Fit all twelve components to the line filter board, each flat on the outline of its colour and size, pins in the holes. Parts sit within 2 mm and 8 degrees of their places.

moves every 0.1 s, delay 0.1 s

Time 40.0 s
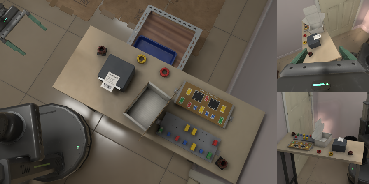C577 R404712345569556454436517425110e341656287

hold
R499497499
R499490499e500491500
R500481499e500482500
R500475500e500477500
R500474500e500478499
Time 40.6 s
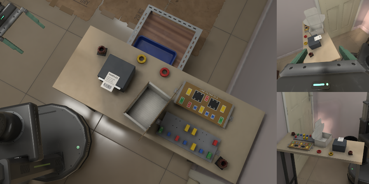C577 R404706345569556454436517425110e341652287

R499476500e500479499
R499478499e500479500
R499482499e500479501
R500488499e500481502
hold
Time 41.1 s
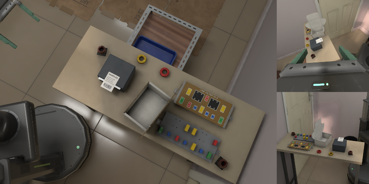C577 R404695345569556454436517425110e341641287

hold
hold
hold
hold
B499499500
B496495500
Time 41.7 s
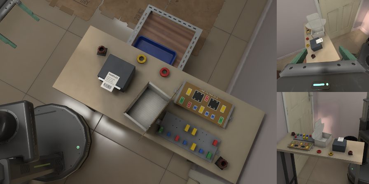C577 R404694345569556454436517425110e341638287

B490488500
B484481500
B479475500
B475470500
B470464500
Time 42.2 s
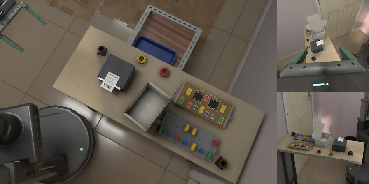C577 R412694341569556454436517425110e349638283

B466459500
B462455499
B459452499
B457449500
B456446500
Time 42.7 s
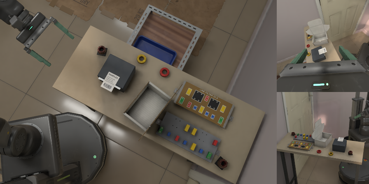C577 R437694327569556454436517425110e375638269

B454445500
B453444499
B454445500
B455446500
B456448500
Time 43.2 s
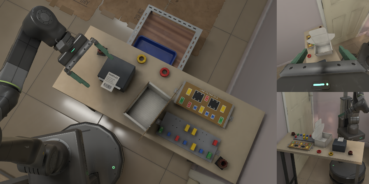C577 R471694309569556454436517426110e408638251

B458450499
B461454499
B465458500
B469463500
B473468500
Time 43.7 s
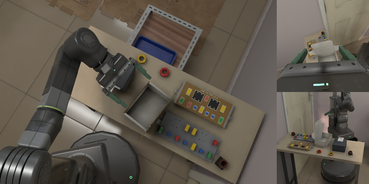C577 R501694293569556454435517426110e438638236

B478473500
B483479500
B488486500
B494493500
hold
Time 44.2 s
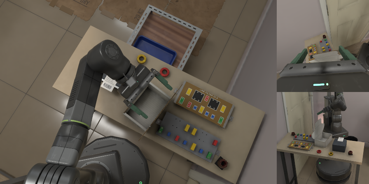C577 R517694285569556454435517426110e453638227

hold
hold
hold
hold
R503501495500502500500
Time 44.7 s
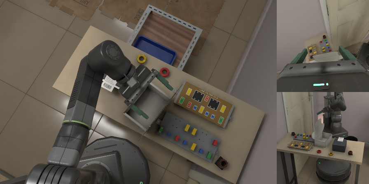C577 R517694285569556453435517426110e454638227

R509502490499504500500
R517505482498507500500
R524508475497510501500
R531512468496514501500
R534515464497516501500
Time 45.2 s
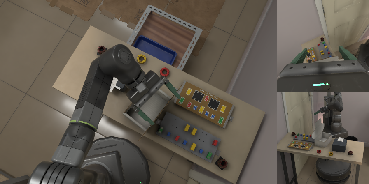C577 R523696278563555446428515432110e455639228

R532517466505519501500
R528518471515522500500
R522517478523523497500
R516515484526523496460
R511513489526523495460
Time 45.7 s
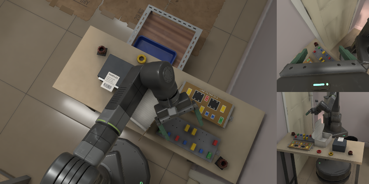C577 R540706262541566437409522465110e462639231

R509512491525523495460
R508511493524524496500
R508510494524525496500
R507510495524525496460
R506509495523526497465
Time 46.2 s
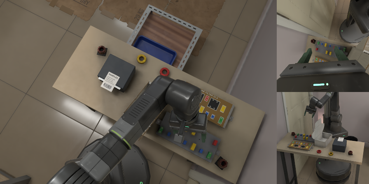C577 R545712257523588459408534521070e463639225

R506509496522526498500
R506509497521527498500
R505508498520528498500
R505507498520528499500
R505507498520528501500
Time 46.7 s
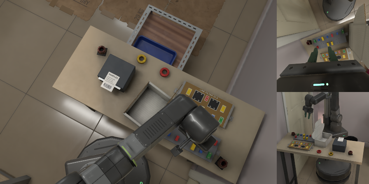C577 R549718256514598488434518573035e462638221

R505507498519528502500
R505507498518529502500
R505507498518529503500
R504507498518529504500
R505507499518529505500
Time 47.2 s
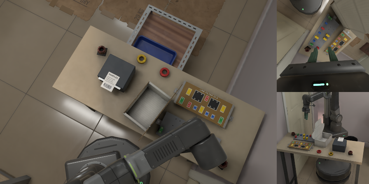C577 R553722255512598516481486597035e461638218

R505507499517529506500
R505507499517529507500
R504507499517529507500
R504507499517529507500
R504507498517528509500
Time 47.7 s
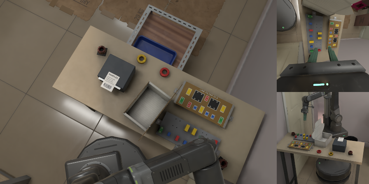C577 R556726254516590540535457583035e461638216

R505507498517528510500
R505508498517528510500
R505508499517528511500
R504509498517528512500
R504509498516527512500
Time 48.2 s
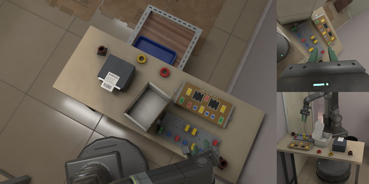C577 R559730253526579556577448537035e462638215

R504510498516527512500
R504512498517527513500
R504515498517526514500
R504518498516525515500
R503527498513522517500
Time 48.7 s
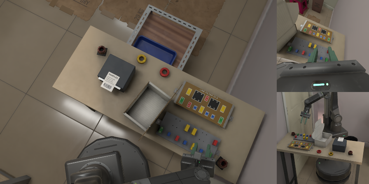C577 R562736252538568563592467480035e465638214

R500537498509518517500
R498542500504510514500
R495540502501503511500
R494529503499500508500
R495517503499499505500
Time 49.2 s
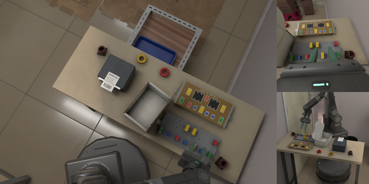C577 R562755251536570562588497453035e481641216

R496507502
hold
hold
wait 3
R498499501
hold
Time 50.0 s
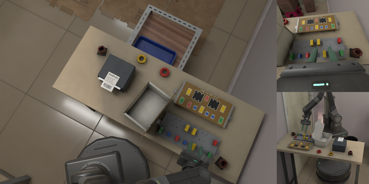C577 R561760252532572562589500454035e485643217

hold
hold
R500507500500500500492
R501515500
R502523500
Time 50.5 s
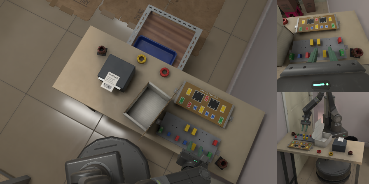C577 R561762252532572562589500453035e486643217

R502528500500499500500
R500526499
R499519500
R498509500
hold
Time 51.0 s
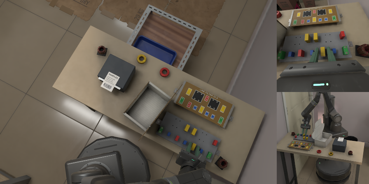C577 R562774252532572562589500454027e498648217

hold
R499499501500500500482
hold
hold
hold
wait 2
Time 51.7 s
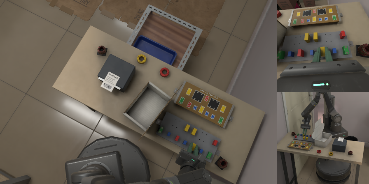C577 R562774252532572562589500454014e499648217

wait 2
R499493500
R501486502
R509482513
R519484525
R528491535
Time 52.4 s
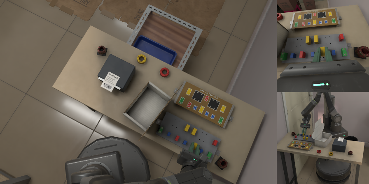C577 R564769254531572562589500454014e495647218

R533498539
R535501541500501499504
R535500541500501499504
R534500542
R534501541
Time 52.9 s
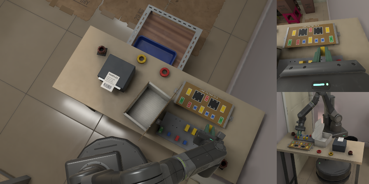C577 R581768274532572562589500454013e503652229

R533501540
R530501536
R521503526
R512506514
R505504505
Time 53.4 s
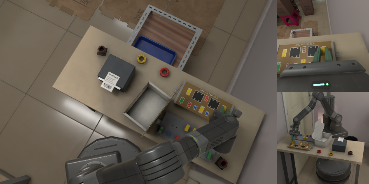C577 R597769293532572561589500454013e513661240

hold
hold
hold
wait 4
R499501500500499500500
R500502500
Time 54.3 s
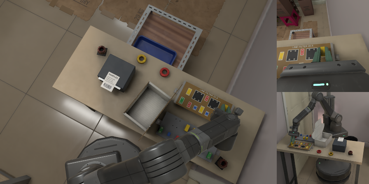C577 R599770295532572562589500454013e514662241

R500504500
R499504500
R499504500
R499503500
R499502500
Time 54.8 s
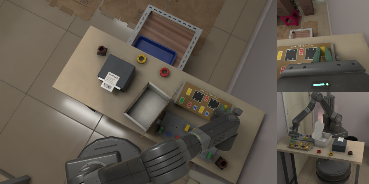C577 R599772295532572562589500455013e516663241

hold
hold
R499499500
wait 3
R499500500500500500510
R499500500500500500506
hold
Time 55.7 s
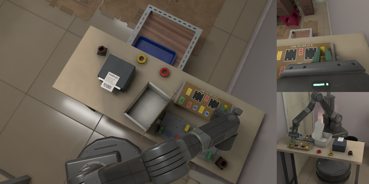C577 R599773295532572562589500455013e516663241

hold
hold
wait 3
R497496496
R495492491500500500504
R491488481
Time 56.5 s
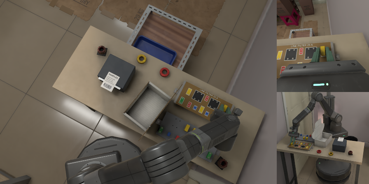C577 R599772294531572562589500455019e516663241

R489487472
R486492463
R485497458
R486499455501500499500
R486500455
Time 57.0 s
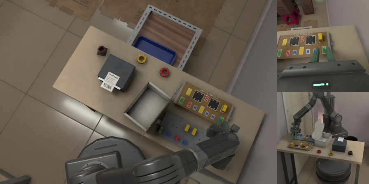C577 R592768276532572562589500454023e511657232

R486500458
R487500463500500500500
R491500474
R494501484
R497500493
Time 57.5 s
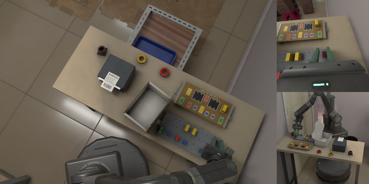C577 R587768257533571563589500454023e508653221

hold
hold
hold
hold
R500506501
R500512501
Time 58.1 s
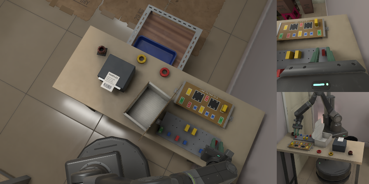C577 R586768256532571563589500454023e508653220

R500514500
R499512500
R499507500
hold
hold
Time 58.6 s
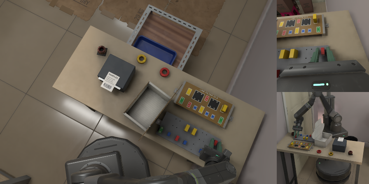C577 R587774256532571563589500454023e512656220

R499499501501500500484
hold
R499500500
hold
hold
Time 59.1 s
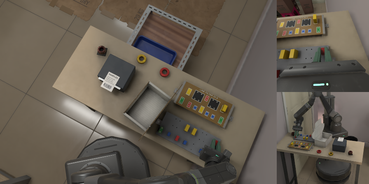C577 R587774256532570563589500454011e512656220

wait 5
R499500501
hold
hold
R499493501
R499487504
R497482515
R495483528
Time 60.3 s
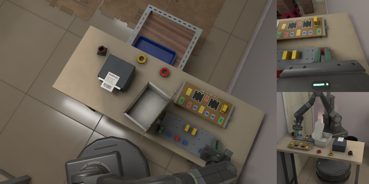C577 R587771257532570563589500454011e510655220

R494488540
R494495548
R493498551
R493498552
R493498552
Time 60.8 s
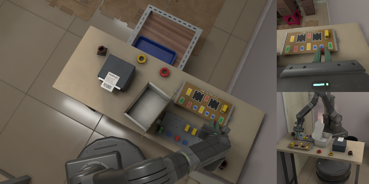C577 R584767280532571563589500454011e505653230

R493499551
R493501548
R494504542
R496508528
R498510514
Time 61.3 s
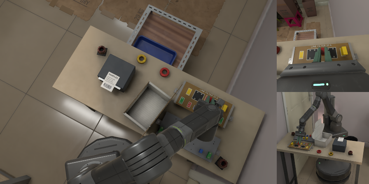C577 R581768305532571563589500454011e504656243

R498506504500500500500
hold
hold
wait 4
R500499499
hold
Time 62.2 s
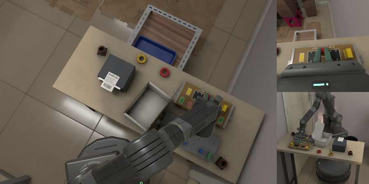C577 R581770307532571563589500454011e505657246

hold
hold
R499502500
R499505500
R499506500
R499505499
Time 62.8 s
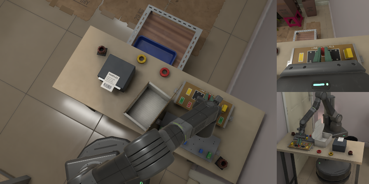C577 R581772307532571563589500454011e506658246

R499503499
hold
hold
R499499500500500500500
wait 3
R499499500500500500510
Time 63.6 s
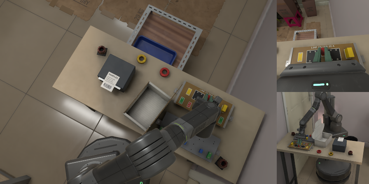C577 R581773307532570563589500454011e506659246

R499499500500500500506
hold
hold
hold
hold
hold
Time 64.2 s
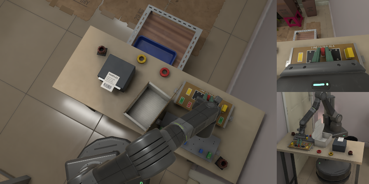C577 R581773307532570563589500454017e506659246

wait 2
R497496496
R495492490500500500509
R494489478
R495488467
R497491458
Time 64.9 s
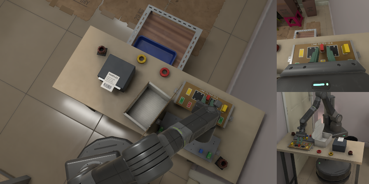C577 R579770301532570563589500454026e504656243

R499496453
R500500450
R500501450
R499500451
R499500451
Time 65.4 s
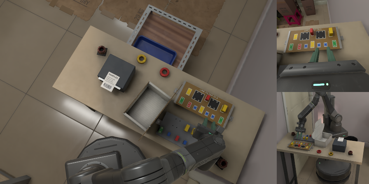C577 R579768276532570563589500454026e503652230

R500500451
R500500451
R500500454
R499500458
R499500470
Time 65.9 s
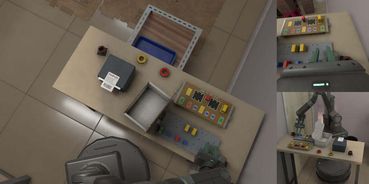C577 R580768250532570563589500454026e504651217

R499500482
R500500492
hold
hold
hold
hold
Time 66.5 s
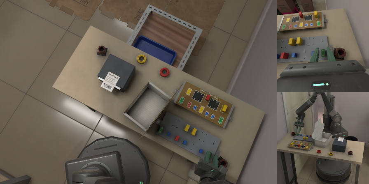C577 R580768243532570563589500454026e505651213

hold
R498499502
hold
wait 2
R500506501
R500513501
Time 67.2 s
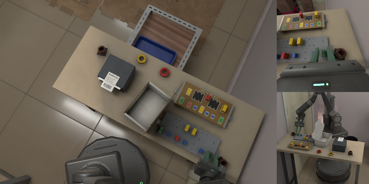C577 R579768243532570563589500454026e504651213

R500516500499501500500
R499514500
R498508501
hold
hold
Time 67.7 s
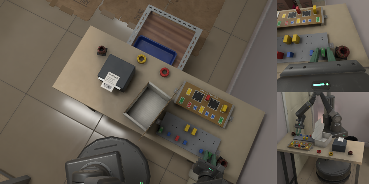C577 R580775243533571562589500454026e509654213

R499499500500500500483
hold
hold
hold
hold
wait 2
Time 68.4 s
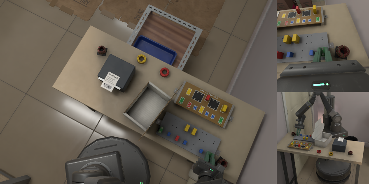C577 R580775243533571562589500454012e509654213

hold
R499493501
R500486503
R504483514
R510484527
R515491539
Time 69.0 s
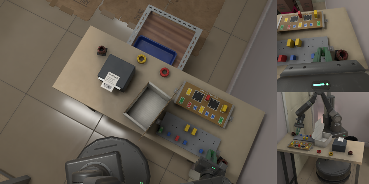C577 R581770247533571562589500454012e506652214

R517497545500500499500
R518501549
R519501548
R518502546
R516502542
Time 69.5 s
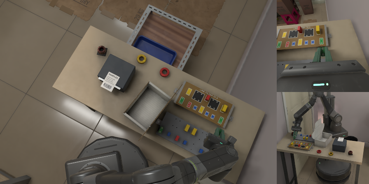C577 R591769271533571562589500454012e510655226

R511503530
R506505517
R502503506
hold
R498499500
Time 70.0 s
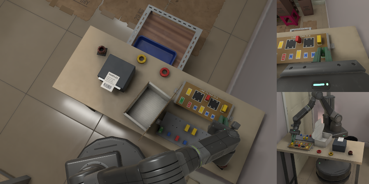C577 R596771282533571562589499454012e514659234

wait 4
R499500499
hold
hold
hold
R500502500
R500505500500499500500
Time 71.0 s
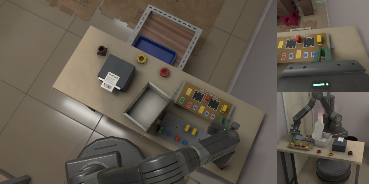C577 R596771282533571562589500454012e514659233

R500506500
R499505500500500500500
hold
R499501500
hold
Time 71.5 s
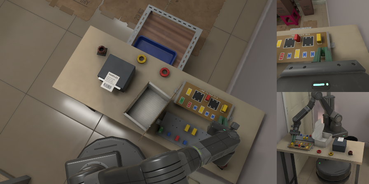C577 R596773282532571563589500454012e515661234

hold
R499499500
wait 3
R499499500500500500510
R499499500500500500506
hold
hold
R499500500
hold
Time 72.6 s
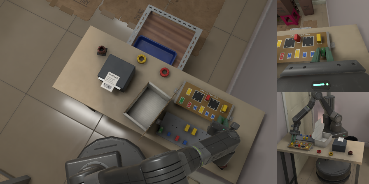C577 R596773282532571563589500454018e515661234

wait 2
R497495496
R494491491500500500505
R489485483
R484484475
R477488467
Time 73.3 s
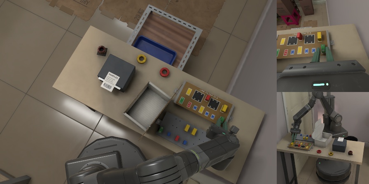C577 R593769277532571563589500454018e512658231

R472495463
R470500462499500500500
R469502462
R470502464499500501500
R473502467
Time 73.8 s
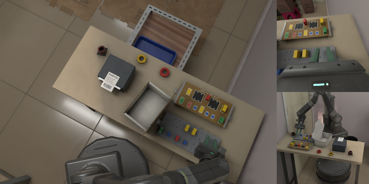C577 R578768257533571562589499454023e503651221

R480502476
R488501485
R494500493
hold
hold
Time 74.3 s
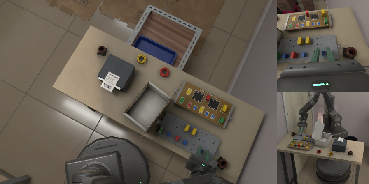C577 R571768247532572562589500454023e499648215

hold
hold
R499506501
R499513501
R500516500
R499514500
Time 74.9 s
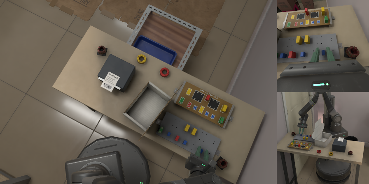C577 R571772247532572562589500454023e501649216

R499508500
hold
hold
R499500501500501500484
R499500501
hold
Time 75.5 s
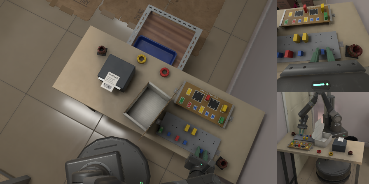C577 R571775247532572562589500454023e505651215

hold
hold
hold
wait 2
R499493501
R500486503
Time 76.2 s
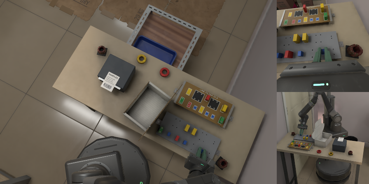C577 R571775247532572562588500453011e505651215

R504483513
R509484526
R515490539
R517497545
R518501548
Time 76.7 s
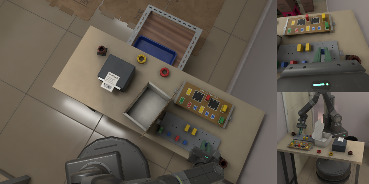C577 R575768257532572561588500453011e501649220

R518501548500499499500
R517502546
R516503541
R511504529
R506505517
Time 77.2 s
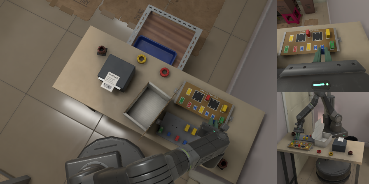C577 R585770281532572562589500454011e507655233

R502503507
hold
hold
hold
R499502499
R499505499
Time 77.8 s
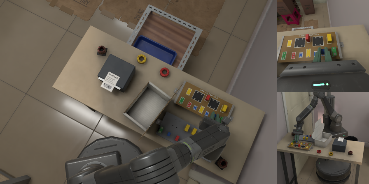C577 R587771286532572562589500454011e509657236

R499507499
R499506500
hold
hold
R499501500500500500510
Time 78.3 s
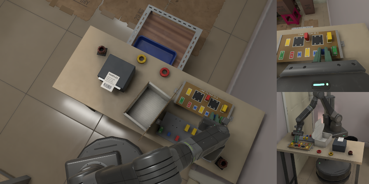C577 R587774286532572562589500454011e510658236

R499501500500500500506
hold
hold
hold
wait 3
R497494496
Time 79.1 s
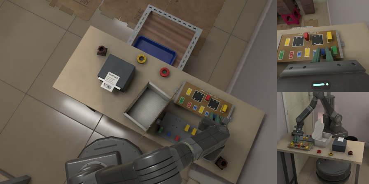C577 R587774286532572562589500454017e511658236

R494488491500500500507
R488482482
R481479475
R471484471499500500500
R464493470
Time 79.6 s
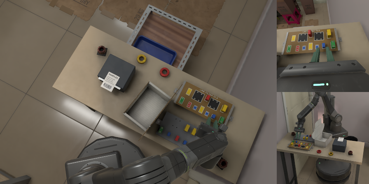C577 R581767277532572562589500454024e504653231

R460500469
R458504469499500501500
R459505470
R462505473
R471504480
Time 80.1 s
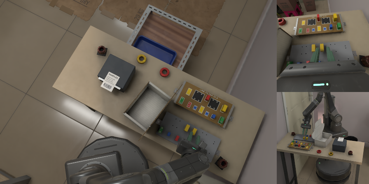C577 R560767261532573561589500454024e491645222

R481503488
R491501495
hold
hold
hold
hold
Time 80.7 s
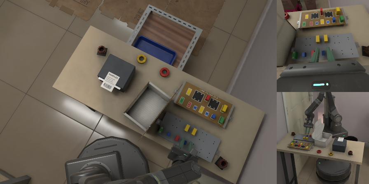C577 R553768256532573561589500454024e487644219

R499506500
R500513500
R500516500
R499514501
R498508501
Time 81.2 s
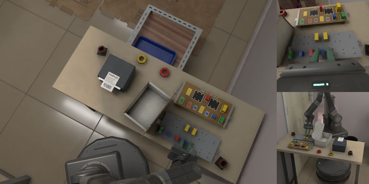C577 R554774256531573561589500454024e492646219

R499503500
hold
R499499500499500500484
hold
R499499501500500500500
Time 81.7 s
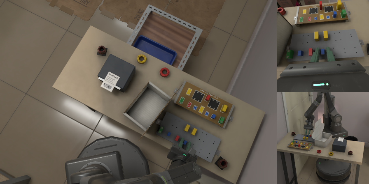C577 R553775256531573560589500454024e495646220

hold
R499500500
hold
hold
hold
R499494501
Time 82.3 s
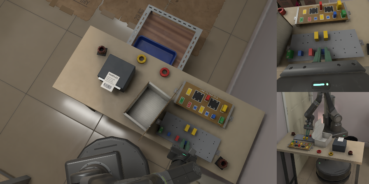C577 R553775256531573560589500454011e495646220

R500487501
R502479504
R506476510
R515481520
R523489530
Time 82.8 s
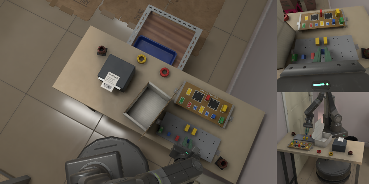C577 R556766259531573560589500454011e487644220

R528497536
R529501538
R529503538
R529504537
R527506534
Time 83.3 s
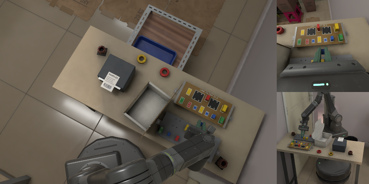C577 R571766278531574560589500454011e495648229

R523508530
R515510519
R506510509
R501506502
hold
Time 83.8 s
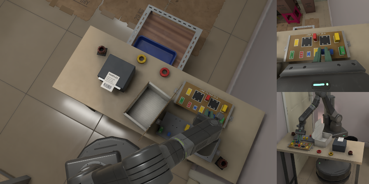C577 R580771289531573560589500454011e504654237

hold
hold
R499502500
R499505500
R500506500
R499506499
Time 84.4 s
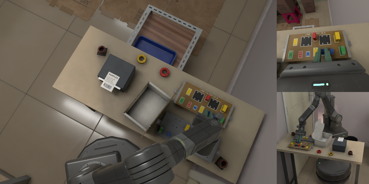C577 R580773289531573560589500454011e505655238

hold
R499501500
hold
hold
R499500500
hold
hold
hold
R499499500
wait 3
R499499500500500500510
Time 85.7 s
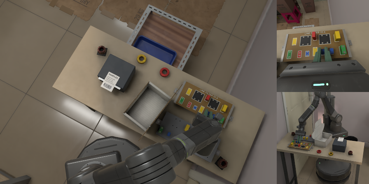C577 R580773289531573560589500454011e506656238

R499500500500500500506
hold
hold
hold
hold
hold
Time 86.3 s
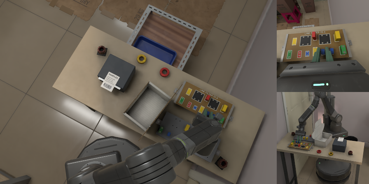C577 R580774289531573560589500454017e506656238

hold
R498496497
R495492493500500500504
R491485486
R486481479
R480484473
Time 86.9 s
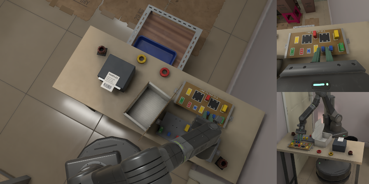C577 R578769285531573560589500454017e503653235

R476492470501500499500
R474500471
R475505474501500500500
R481505481
R488504488
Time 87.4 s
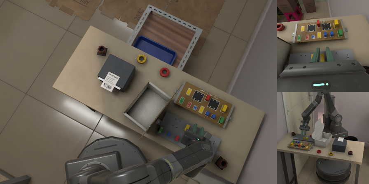C577 R566768270532572562589500454021e495647226

R494502495
hold
hold
R499505500
R499511500
R499514500
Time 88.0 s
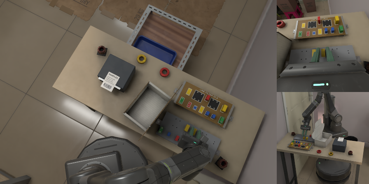C577 R564769268532572562589500454021e495647225

R499513501
R499508500500500499500
hold
hold
R499499501500500500489
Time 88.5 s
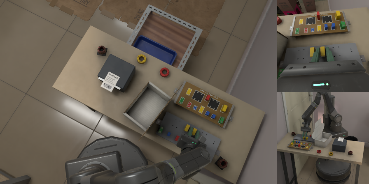C577 R564775268532572561589500454021e500649226

hold
hold
hold
hold
hold
R499493500500500500496
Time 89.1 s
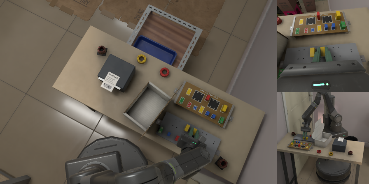C577 R564775268532572561589500454014e499649226

R500486502500500500504
R503480510
R507480520
R512489532
R516499541
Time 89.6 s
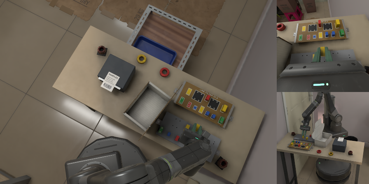C577 R566767274532572561589500454014e494647227

R517505544
R515506540
R510506528
R505506516
R502504506
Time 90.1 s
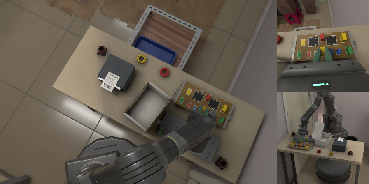C577 R574770293532572561589500454013e500652238

hold
hold
hold
hold
R499502500
R499505500
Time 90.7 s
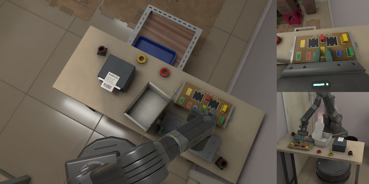C577 R574771294532572561589500454013e501653239

R499506500
R499506499
hold
hold
R499501500
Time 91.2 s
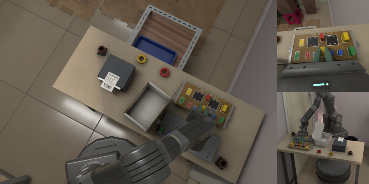C577 R574773294532572562589500454013e503654239

hold
R499499500
hold
hold
hold
R499499500500500500510
R499500500500500500506
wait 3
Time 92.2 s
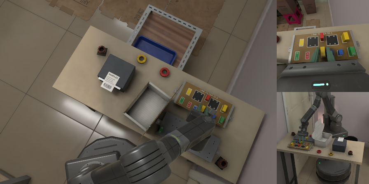C577 R574773294532572561589500454023e503654239

hold
hold
hold
R497495496
R494490492
R490483485
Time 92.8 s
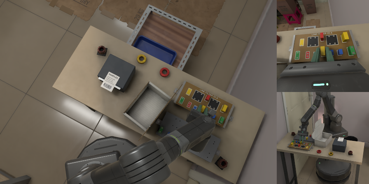C577 R574772293532572561589500454019e502654239

R487478480500500500504
R480479475
R472485473
R465494474
R460503476
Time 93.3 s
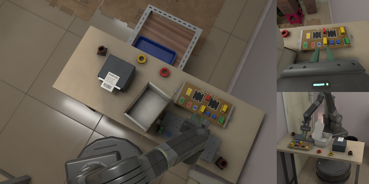C577 R563763281532572562589500454023e491646230

R457508477499500500500
R457509476
R460508478499500501500
R464507480
R473506486
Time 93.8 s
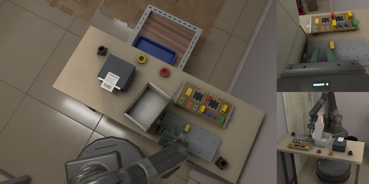C577 R542767269532573561589500453023e480642223

R482504491
R492502496
hold
hold
hold
R499506501
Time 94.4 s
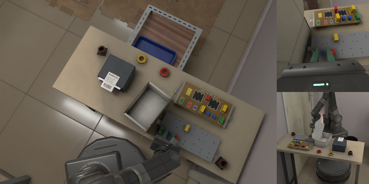C577 R536768266532573561589500454023e477641221

R499512501
R499515500
R499514500500499500500
R499509500
hold
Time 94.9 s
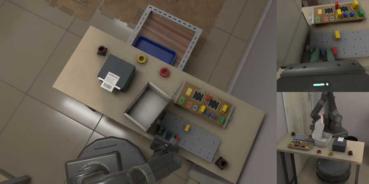C577 R536774266531573561589500454023e484643223

hold
R499499500500500500484
hold
hold
hold
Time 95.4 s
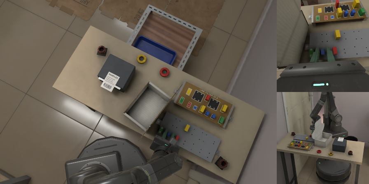C577 R536775266531573561589500454015e486643223

hold
hold
R499493500
R501487503
R511486513
R524490524
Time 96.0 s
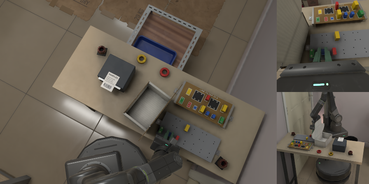C577 R536772266531573561589500454011e482642222

R532494532
R535497536
R536498536
R536499536
R534499534
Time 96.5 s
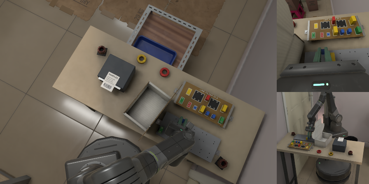C577 R553770282531573561589501455011e489645231

R530499531500501499500
R521502522
R511505513
R505503504
R501500501
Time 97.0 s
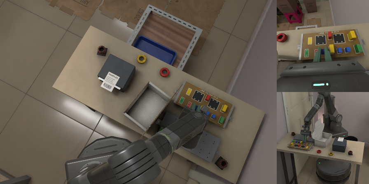C577 R566771296531573560589500454011e497651240

hold
hold
R499503499
R499505499
R499506499
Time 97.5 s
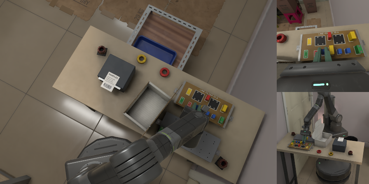C577 R567771296532573560589500454011e498651240

R499506500
hold
hold
R499501499500499500510
R499501499500499500506
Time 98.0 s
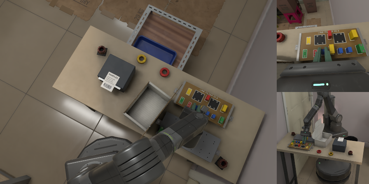C577 R567773296532573561589500454011e499652241

hold
R499501500
hold
hold
hold
R497495496
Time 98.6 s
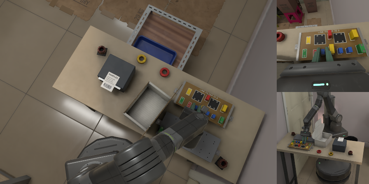C577 R567774296531573561589500454017e500653240

R494491491500500500507
R489487482
R484487474
R478491466
R474496462
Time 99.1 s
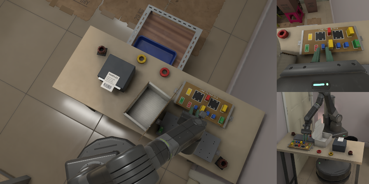C577 R563769289531573561589500454024e494649235

R473499460
R474499460
R475500463
R477500467499501500500
R483500476
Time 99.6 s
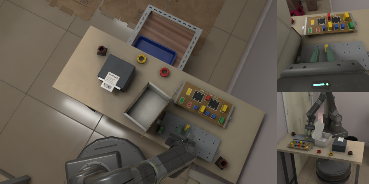C577 R550768269531573561589500454024e485643224

R489500485
R494500493
hold
hold
hold
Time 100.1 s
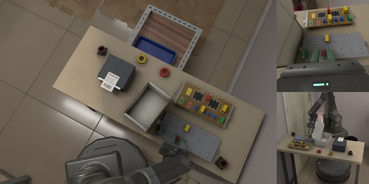C577 R544768261532573560589500454024e482642220

R500506500
R500511500500499500500
R500514500
R499513500
R498508500
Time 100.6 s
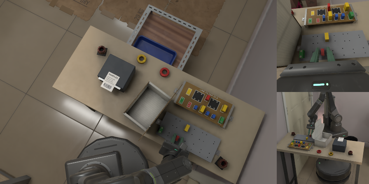C577 R545773261531573560589500454024e487643221

hold
hold
R499500501500500500484
hold
hold
R499499500
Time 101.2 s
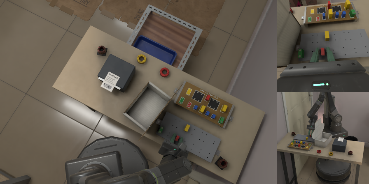C577 R545774261531573560589500454024e489644221

hold
hold
hold
hold
R499493501
R500487503
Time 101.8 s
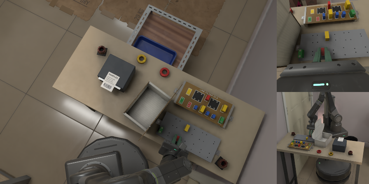C577 R545774261531573560589500454011e489644221

R504483513
R510484525
R515490538
R517497545
R518501548
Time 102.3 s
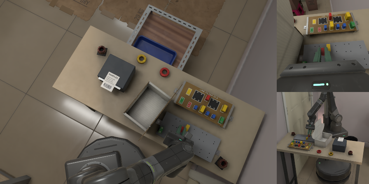C577 R550768273531573560589500454011e484643225

R518502548
R517502545
R515502541
R511503529
R506505516
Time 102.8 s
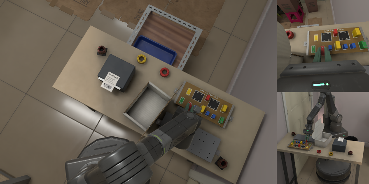C577 R559769297531574560589500454011e491648238

R502503506
hold
hold
hold
hold
R499503499
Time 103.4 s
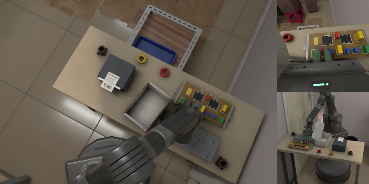C577 R560770300531573560589500454011e493650241

R499505499
R500506500
R500506500
hold
hold
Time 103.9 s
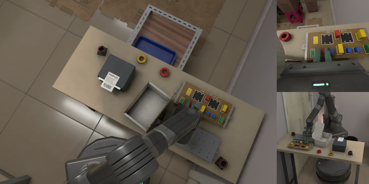C577 R560773300531573561589500454011e495651242

R499501499500500500510
R499501499500500500506
hold
hold
hold
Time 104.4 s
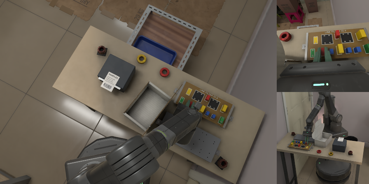C577 R560773300531573561589500454016e495651242

R499499500
hold
hold
hold
R499492500
R500482501501501499500
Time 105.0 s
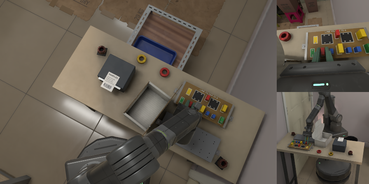C577 R560773299531573561589500454017e495651242

R507469504502501497500
R515459509504501494534
R520452514506502492500
R522450517508502490500
R522449520508502490500
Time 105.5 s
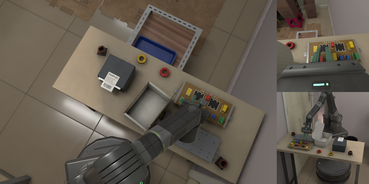C577 R566756303538567564588496452017e488647237

R522449521508502490500
R517449524509501490500
R512450527509501490500
R504452532509500491500
R497454536509500493500
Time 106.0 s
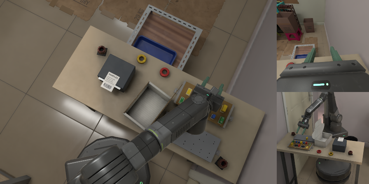C577 R577727317551547572585487448051e481644235

R488460538509499494500
R478467541508498495500
R469477541507497498500
R463485541506496500500
R459493538506497501500
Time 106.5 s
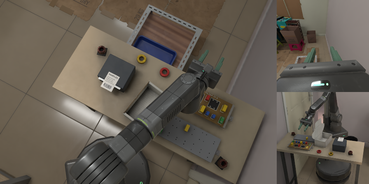C577 R569711336552533579585488449051e476643237

R456499536505497502500
R455503534504498503500
R454505532503498503500
R453508530502499503500
R453511529502499504500
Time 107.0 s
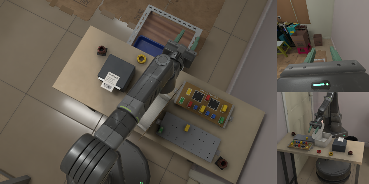C577 R546711355547529583588495452051e471643242

R453512528502500505500
R453512527502500505500
R452513525501501505500
R452515524500502505500
R452517522500503506500
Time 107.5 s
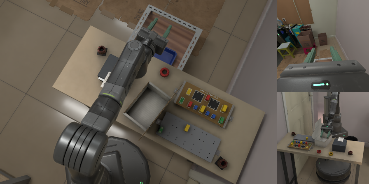C577 R521718370545530584587504451051e466645250

R452518521500503506500
R452520518499503506500
R452522514498504506500
R452525509497506506500
R452528504495507506500
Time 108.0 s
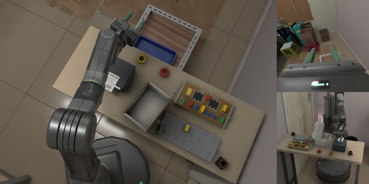C577 R496729381547536580583512445051e459649260

R455531497494507506500
R458533490492508506500
R463535482491509505500
R468535478490510505500
R472533475489510505500
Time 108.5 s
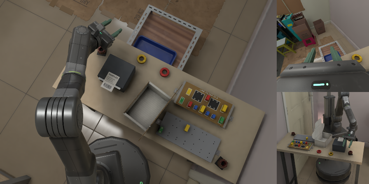C577 R473746379554551567573513432051e449653269

R475532475489510504500
R477532477489510503500
R479531480490509503500
R485524485493507502500
R490516489495504502500
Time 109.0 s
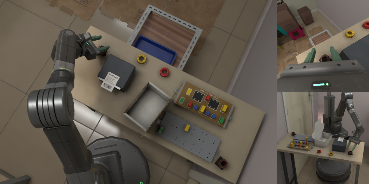C577 R460764367560565546558503419051e442658276

R496508494
hold
R500500499500500500500
R500499499
R500500499
R501504500
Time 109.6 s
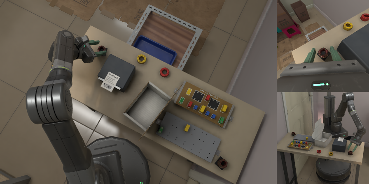C577 R457768364561568540555500417051e441660278

R502509500
R502512500
R501511499
R500507499
hold
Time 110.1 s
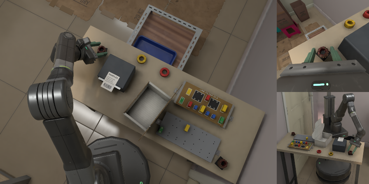C577 R458773365561568540555500417051e440662281

hold
R500499499500500500482
hold
hold
hold
hold
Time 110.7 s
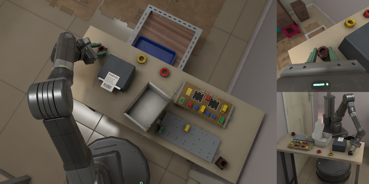C577 R458774365561568540555500417039e440663281

hold
R500499499500500500493
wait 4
R501498498
hold
hold
hold
R500492500
R502484502
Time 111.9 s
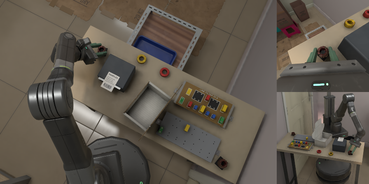C577 R458774364561568540555500417039e440662281

R507476510
R515472518
R526472524501501500500
R536476523
R545483514500502500500
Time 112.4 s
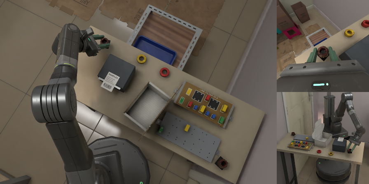C577 R464762371561568540555500416039e445660278

R552487503500502499500
R554491494501503499500
R554493490501504500500
R553496488500505500500
R554496486500505500500
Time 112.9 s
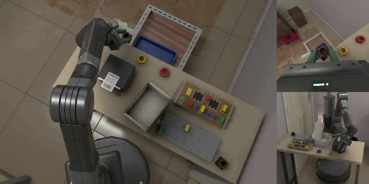C577 R491756373563568537551500414039e457659277

R553497485500505500500
R553497484500505500500
R552498483500506499500
R552499482500506499500
R551499482500505500500
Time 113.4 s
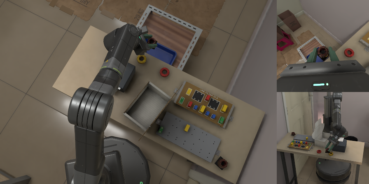C577 R520755366566568531542500409039e469658273

R551499481501505500500
R551499480501505500500
R551499480500505499500
R551499480500504499500
R551500480500503500500
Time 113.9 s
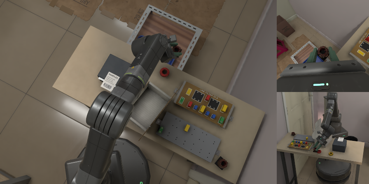C577 R547756356569568524533500406039e482659270

R550501479500502500500
R550500478
R549500477
R549501476
R548502475
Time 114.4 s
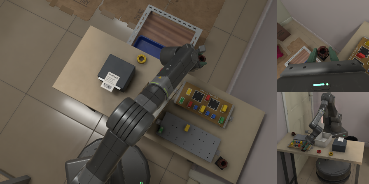C577 R575756345570568522530500405039e495662266

R547501473
R544502469
R540504465
R530506459
R516508454
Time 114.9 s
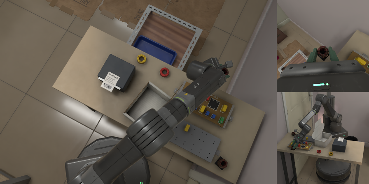C577 R599759330569568522530500405039e508665258

R494509453
R477510455
R469511459
R470512463
R477511474
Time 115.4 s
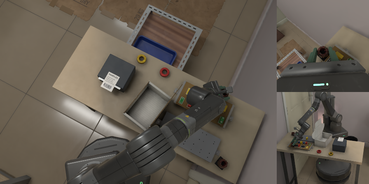C577 R596764307570568523531500405039e506659247

R486509484
R494505494
R498502498
hold
hold
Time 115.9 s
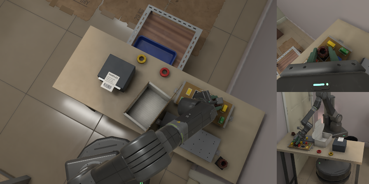C577 R590768299570568522531500405039e503656245

hold
hold
hold
R498499500
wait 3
R499501499500501500500
R499502499
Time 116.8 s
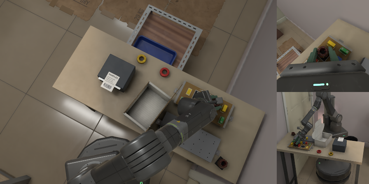C577 R589768299570568522530500405039e503656245

R499504499
R499504500
R499504500
R499503500
hold
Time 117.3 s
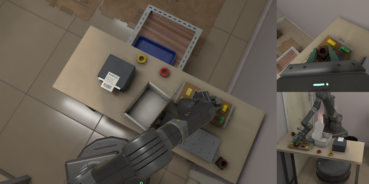C577 R590771299570568522530500404039e504657246

hold
R499500500500500500510
R499500500500500500505
hold
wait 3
R499499499
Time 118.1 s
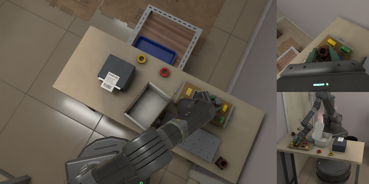C577 R590771299570568522530500405044e504657247

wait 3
R499493500
R499485499
R499474497500500499500
R500468493500499498507
R502475478501498495500
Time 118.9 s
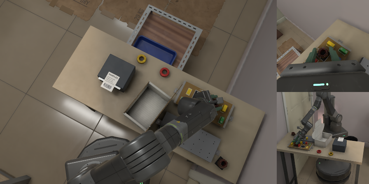C577 R590765299570568522530500404044e502655244

R504488462501496493500
R504498452500495493500
R504502452500495495500
R502503465500496497500
R501502479
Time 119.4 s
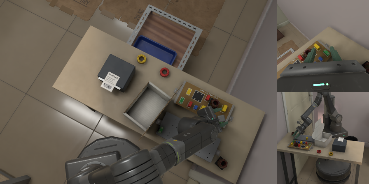C577 R592759280575561527536497407051e498650233

R500501487500499499500
R499502488500499499500
R499502487500498500500e498500500
R501500487e496500503
R502498488500499499500
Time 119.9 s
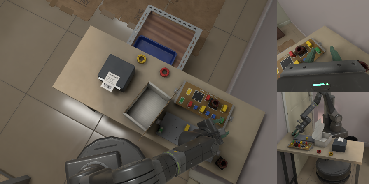C577 R592761271574560530540497408051e498649229

R501501481499498500500
R501504466499496501500
R502505454499494503500
R502506449499494504500
R502509451498495506500
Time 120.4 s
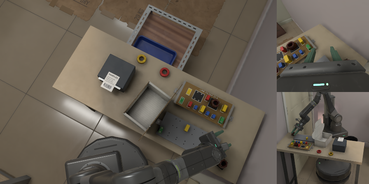C577 R593762257571561535546497411051e498648224

R502512455498495507500
R501513463498496507500
R500510474498498505500
R499505486498499503500
R499502495
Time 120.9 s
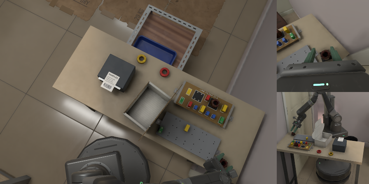C577 R595767235561569538553500415051e503650216

hold
hold
hold
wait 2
R499500502
hold
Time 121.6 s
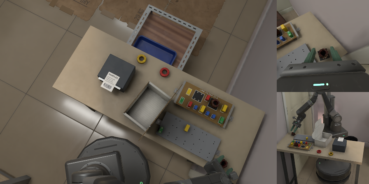C577 R595768234560570538553500415051e503650216

hold
hold
R498504500
R498510499
R499513499
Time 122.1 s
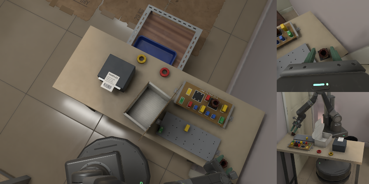C577 R594770234560571538553500415051e504651216

R499511500
R499506500
R499502500
hold
R499499501500499500482
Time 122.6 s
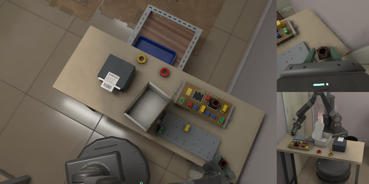C577 R595774233560570538553500415051e508653215

hold
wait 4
R499500501500500500493
hold
hold
R499493501
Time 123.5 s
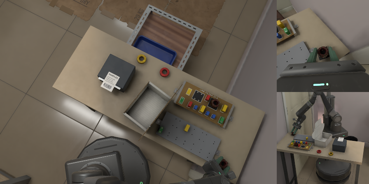C577 R595773233560571538554500416039e508653215

R498485502500499500500
R496480510500494500500
R493481518500489500500
R492486524500485500500
R491492528500483500500
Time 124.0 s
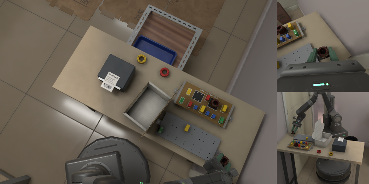C577 R593766239555571544563500422039e503650216

R491496530500481500500
R491497529500481500500
R490496529500481499500
R489496529500481499500
R490495528500481500500
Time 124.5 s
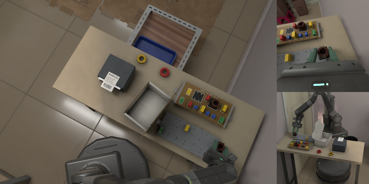C577 R588764255535571561587499451039e505651220

R490496528501481500500
R490496528501482500500
R490496528500482500500
R490496527500481500500
R489497527500481500500
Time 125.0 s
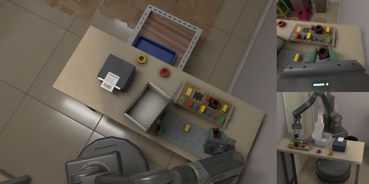C577 R584762269515571569598500480039e508653224

R489497527500482500500
R490496527500482500500
R490496526500481500500
R490496526501481500500
R489496526501482500500
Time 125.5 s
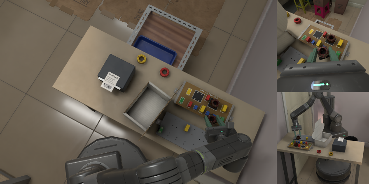C577 R579761283490571570599500514039e512658230

R490496526500482500500
R490496525500481500500
R490496525500481500500
R490496525501482500500
R490496525500482500500
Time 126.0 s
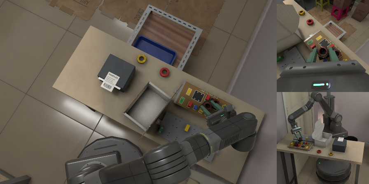C577 R574759296467571562588500547039e517664239

R490497524500481500500
R490500523500482500500
R492511519501486500500
R494521514501490500500
R497523507500494500500
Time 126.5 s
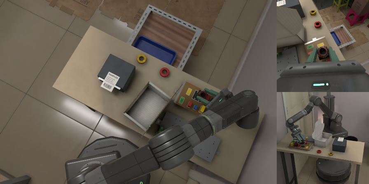C577 R569762308450571550570500571039e521672250

R499518502
R499509500
hold
R499499499
hold
hold
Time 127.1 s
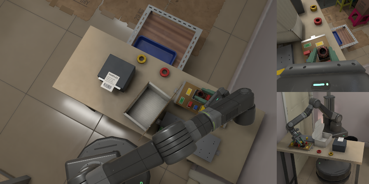C577 R569768309448571548568500574039e524677253

hold
R499499499
R499499498
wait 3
R498501500
R497502500500499500500
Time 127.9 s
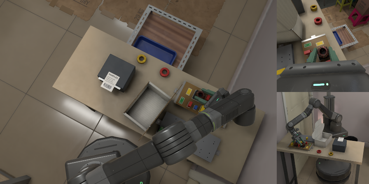C577 R569768309448571548568500574039e524676253

R497504500
R499504500
R499504500
R499503500
hold
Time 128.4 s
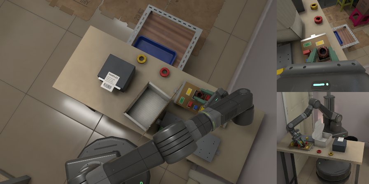C577 R569771309448571547567500574039e525677254

hold
R499499500
hold
hold
hold
R499499500500500500510
R499499500500500500505
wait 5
R499500499
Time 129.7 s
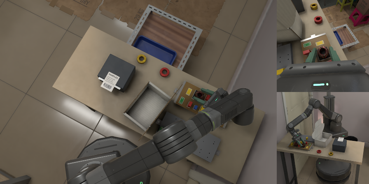C577 R569770309448571547567500574044e525678254

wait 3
R503495496
R507489492
R511480484
R511475476500498499500
R500481466500495498500
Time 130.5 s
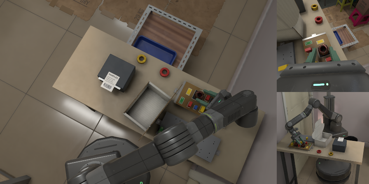C577 R571767306448571547567500574044e525677251

R485494458499492498500
R473505455498490498500
R468511456497489497500
R467513458497489497500
R469512461498490497500
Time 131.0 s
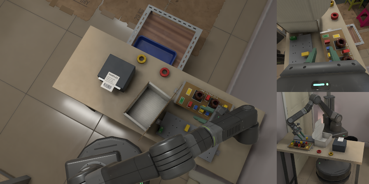C577 R564764285445574538556499583044e521668243

R477509470499492498500
R485505481499495499500
R493503491
R497501497499499500500
hold
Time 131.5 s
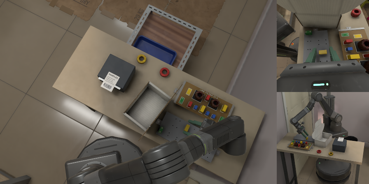C577 R554768271443576530546499589044e517663240

hold
hold
hold
R499505501
R498511501
R498515501
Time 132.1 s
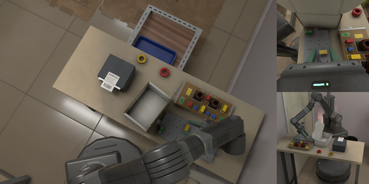C577 R554769271443576530546500589044e517664240

R498513501500500499500
R499508500
R499502500
hold
R499499500500501500481
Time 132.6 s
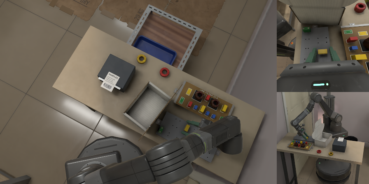C577 R553775272443577529546500589044e519666241

hold
R499499500500500500500
hold
R499500500
hold
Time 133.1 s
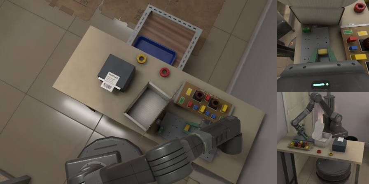C577 R553775272443577530546500589030e519666241

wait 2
R499493500
R499486501
R500477506
R501473514
R502478529
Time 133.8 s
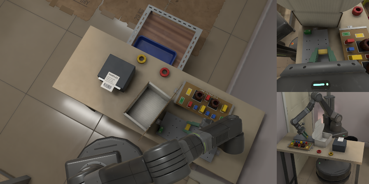C577 R554768274443577530546500589029e515663241

R503487542
R504494549
R505498551
R504499551
R504501550
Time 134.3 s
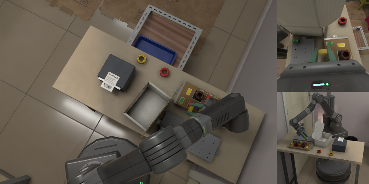C577 R556763294443577529546500589029e515666250

R503508543
R503516533
R502518519
R500515507
R499508500
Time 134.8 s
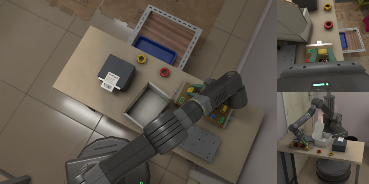C577 R558768314443577529546500589029e519675261

hold
hold
hold
R499501499
R498502500
R498504500
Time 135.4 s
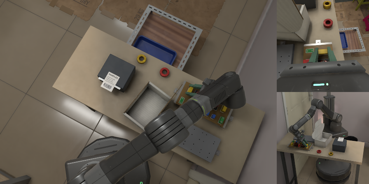C577 R558771314443577530546500589029e519676261

R498504500
R499504499
R499503500
R499502500
hold
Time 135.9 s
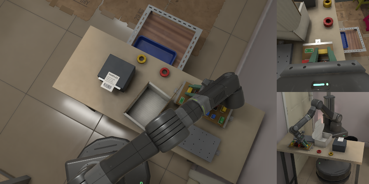C577 R558773314443577530546500589029e520677262

hold
R499499500
hold
hold
hold
R499499500500500500510
R499499500500500500506
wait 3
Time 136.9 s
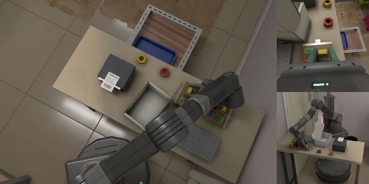C577 R557773315443577529546500589039e520677262

hold
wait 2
R499494499
R499486499500500500506
R498473498
R496466495
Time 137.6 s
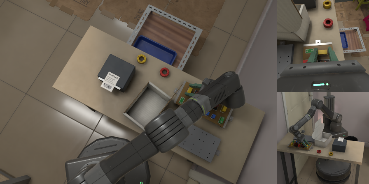C577 R558770315443577529546500589035e519676261

R488472483
R479485471
R473497463
R470506459
R469510458
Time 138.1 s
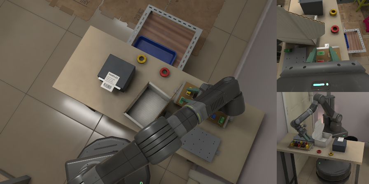C577 R550760304443577530546500589041e511665253

R469510458
R468509458
R469509458
R470509460
R473509463
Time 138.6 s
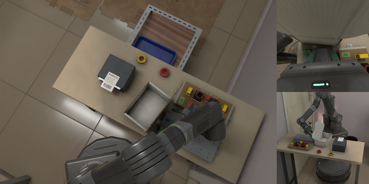C577 R534765282443577530546500589041e503655243

R480506473
R487504483500500500500
R493501492
hold
hold
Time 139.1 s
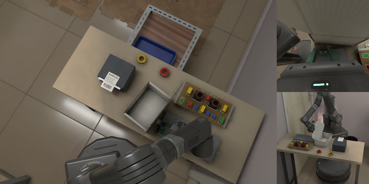C577 R525769269443577530546499589041e500651237

hold
hold
R499507501
R499513501
R498516501
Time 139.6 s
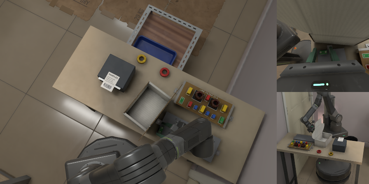C577 R525769269443577530546500589041e500652237

R498514500
R499509500
hold
hold
R499499500500500500482
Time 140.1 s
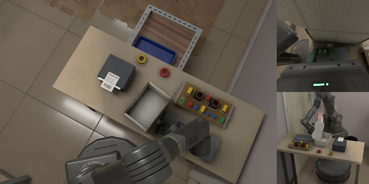C577 R524775270443577530546500589041e504655240

hold
hold
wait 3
R499499500500500499495
hold
hold
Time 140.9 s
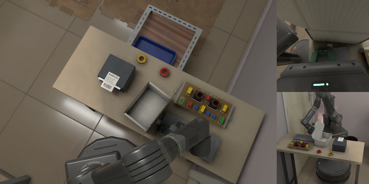C577 R524775270443577530546500589028e504654239

R499500500
hold
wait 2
R499493500
R501485501
R509477508
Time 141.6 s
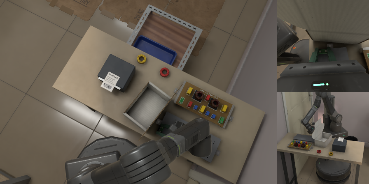C577 R525773270444577530546499589028e503654239

R519475516
R531479524
R539485528
R543492530
R543496530500500500500
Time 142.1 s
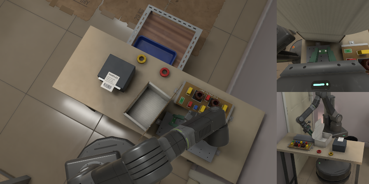C577 R539763280443577529546500589028e504655241

R538500533
R529505537
R507511539
R487516536
R483517523
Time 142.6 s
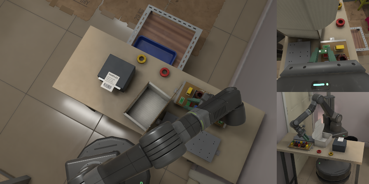C577 R553766299443577529546500589028e515667252

R491515510
R498508502
hold
hold
R498501499
R498503499
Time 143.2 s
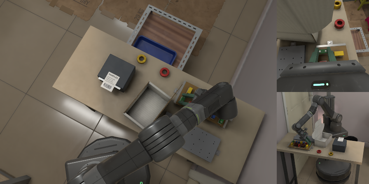C577 R549771304443577529546500589028e514669256

R498505499
R499505500
R499504500
R499503500
hold
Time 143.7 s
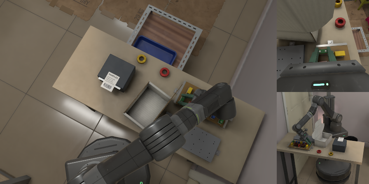C577 R549774304443577529546500589028e515670256

hold
R499499500
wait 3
R499499499500500500510
R499499499500500500506
hold
R499500500
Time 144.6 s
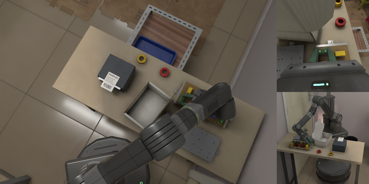C577 R549774304443577529546500589031e515670256

hold
hold
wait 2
R503495497
R507490495
R514480491
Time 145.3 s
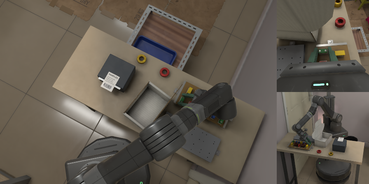C577 R550773303443577529546500589034e515670256

R519471489
R522464487
R522462487501500500540
R522463487501500500540
R520466489500500500540
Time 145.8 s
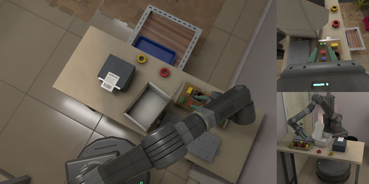C577 R561756297443577530546499589034e516667251

R514474492499500500540
R508483495500500500528
R503492498
hold
R499500500
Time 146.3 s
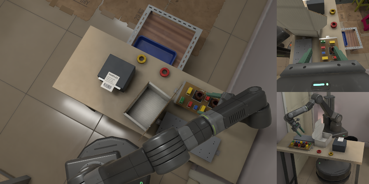C577 R567746294443577530546499589075e517667248

hold
hold
hold
hold
hold
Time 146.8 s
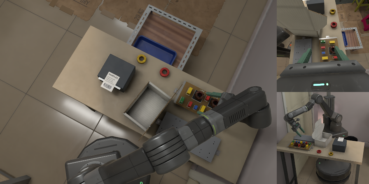C577 R567747294443577530546499589080e517667248

hold
hold
hold
hold
hold
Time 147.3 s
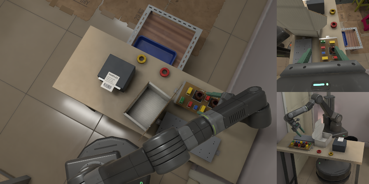C577 R567747294443577530546499589080e517667248

done
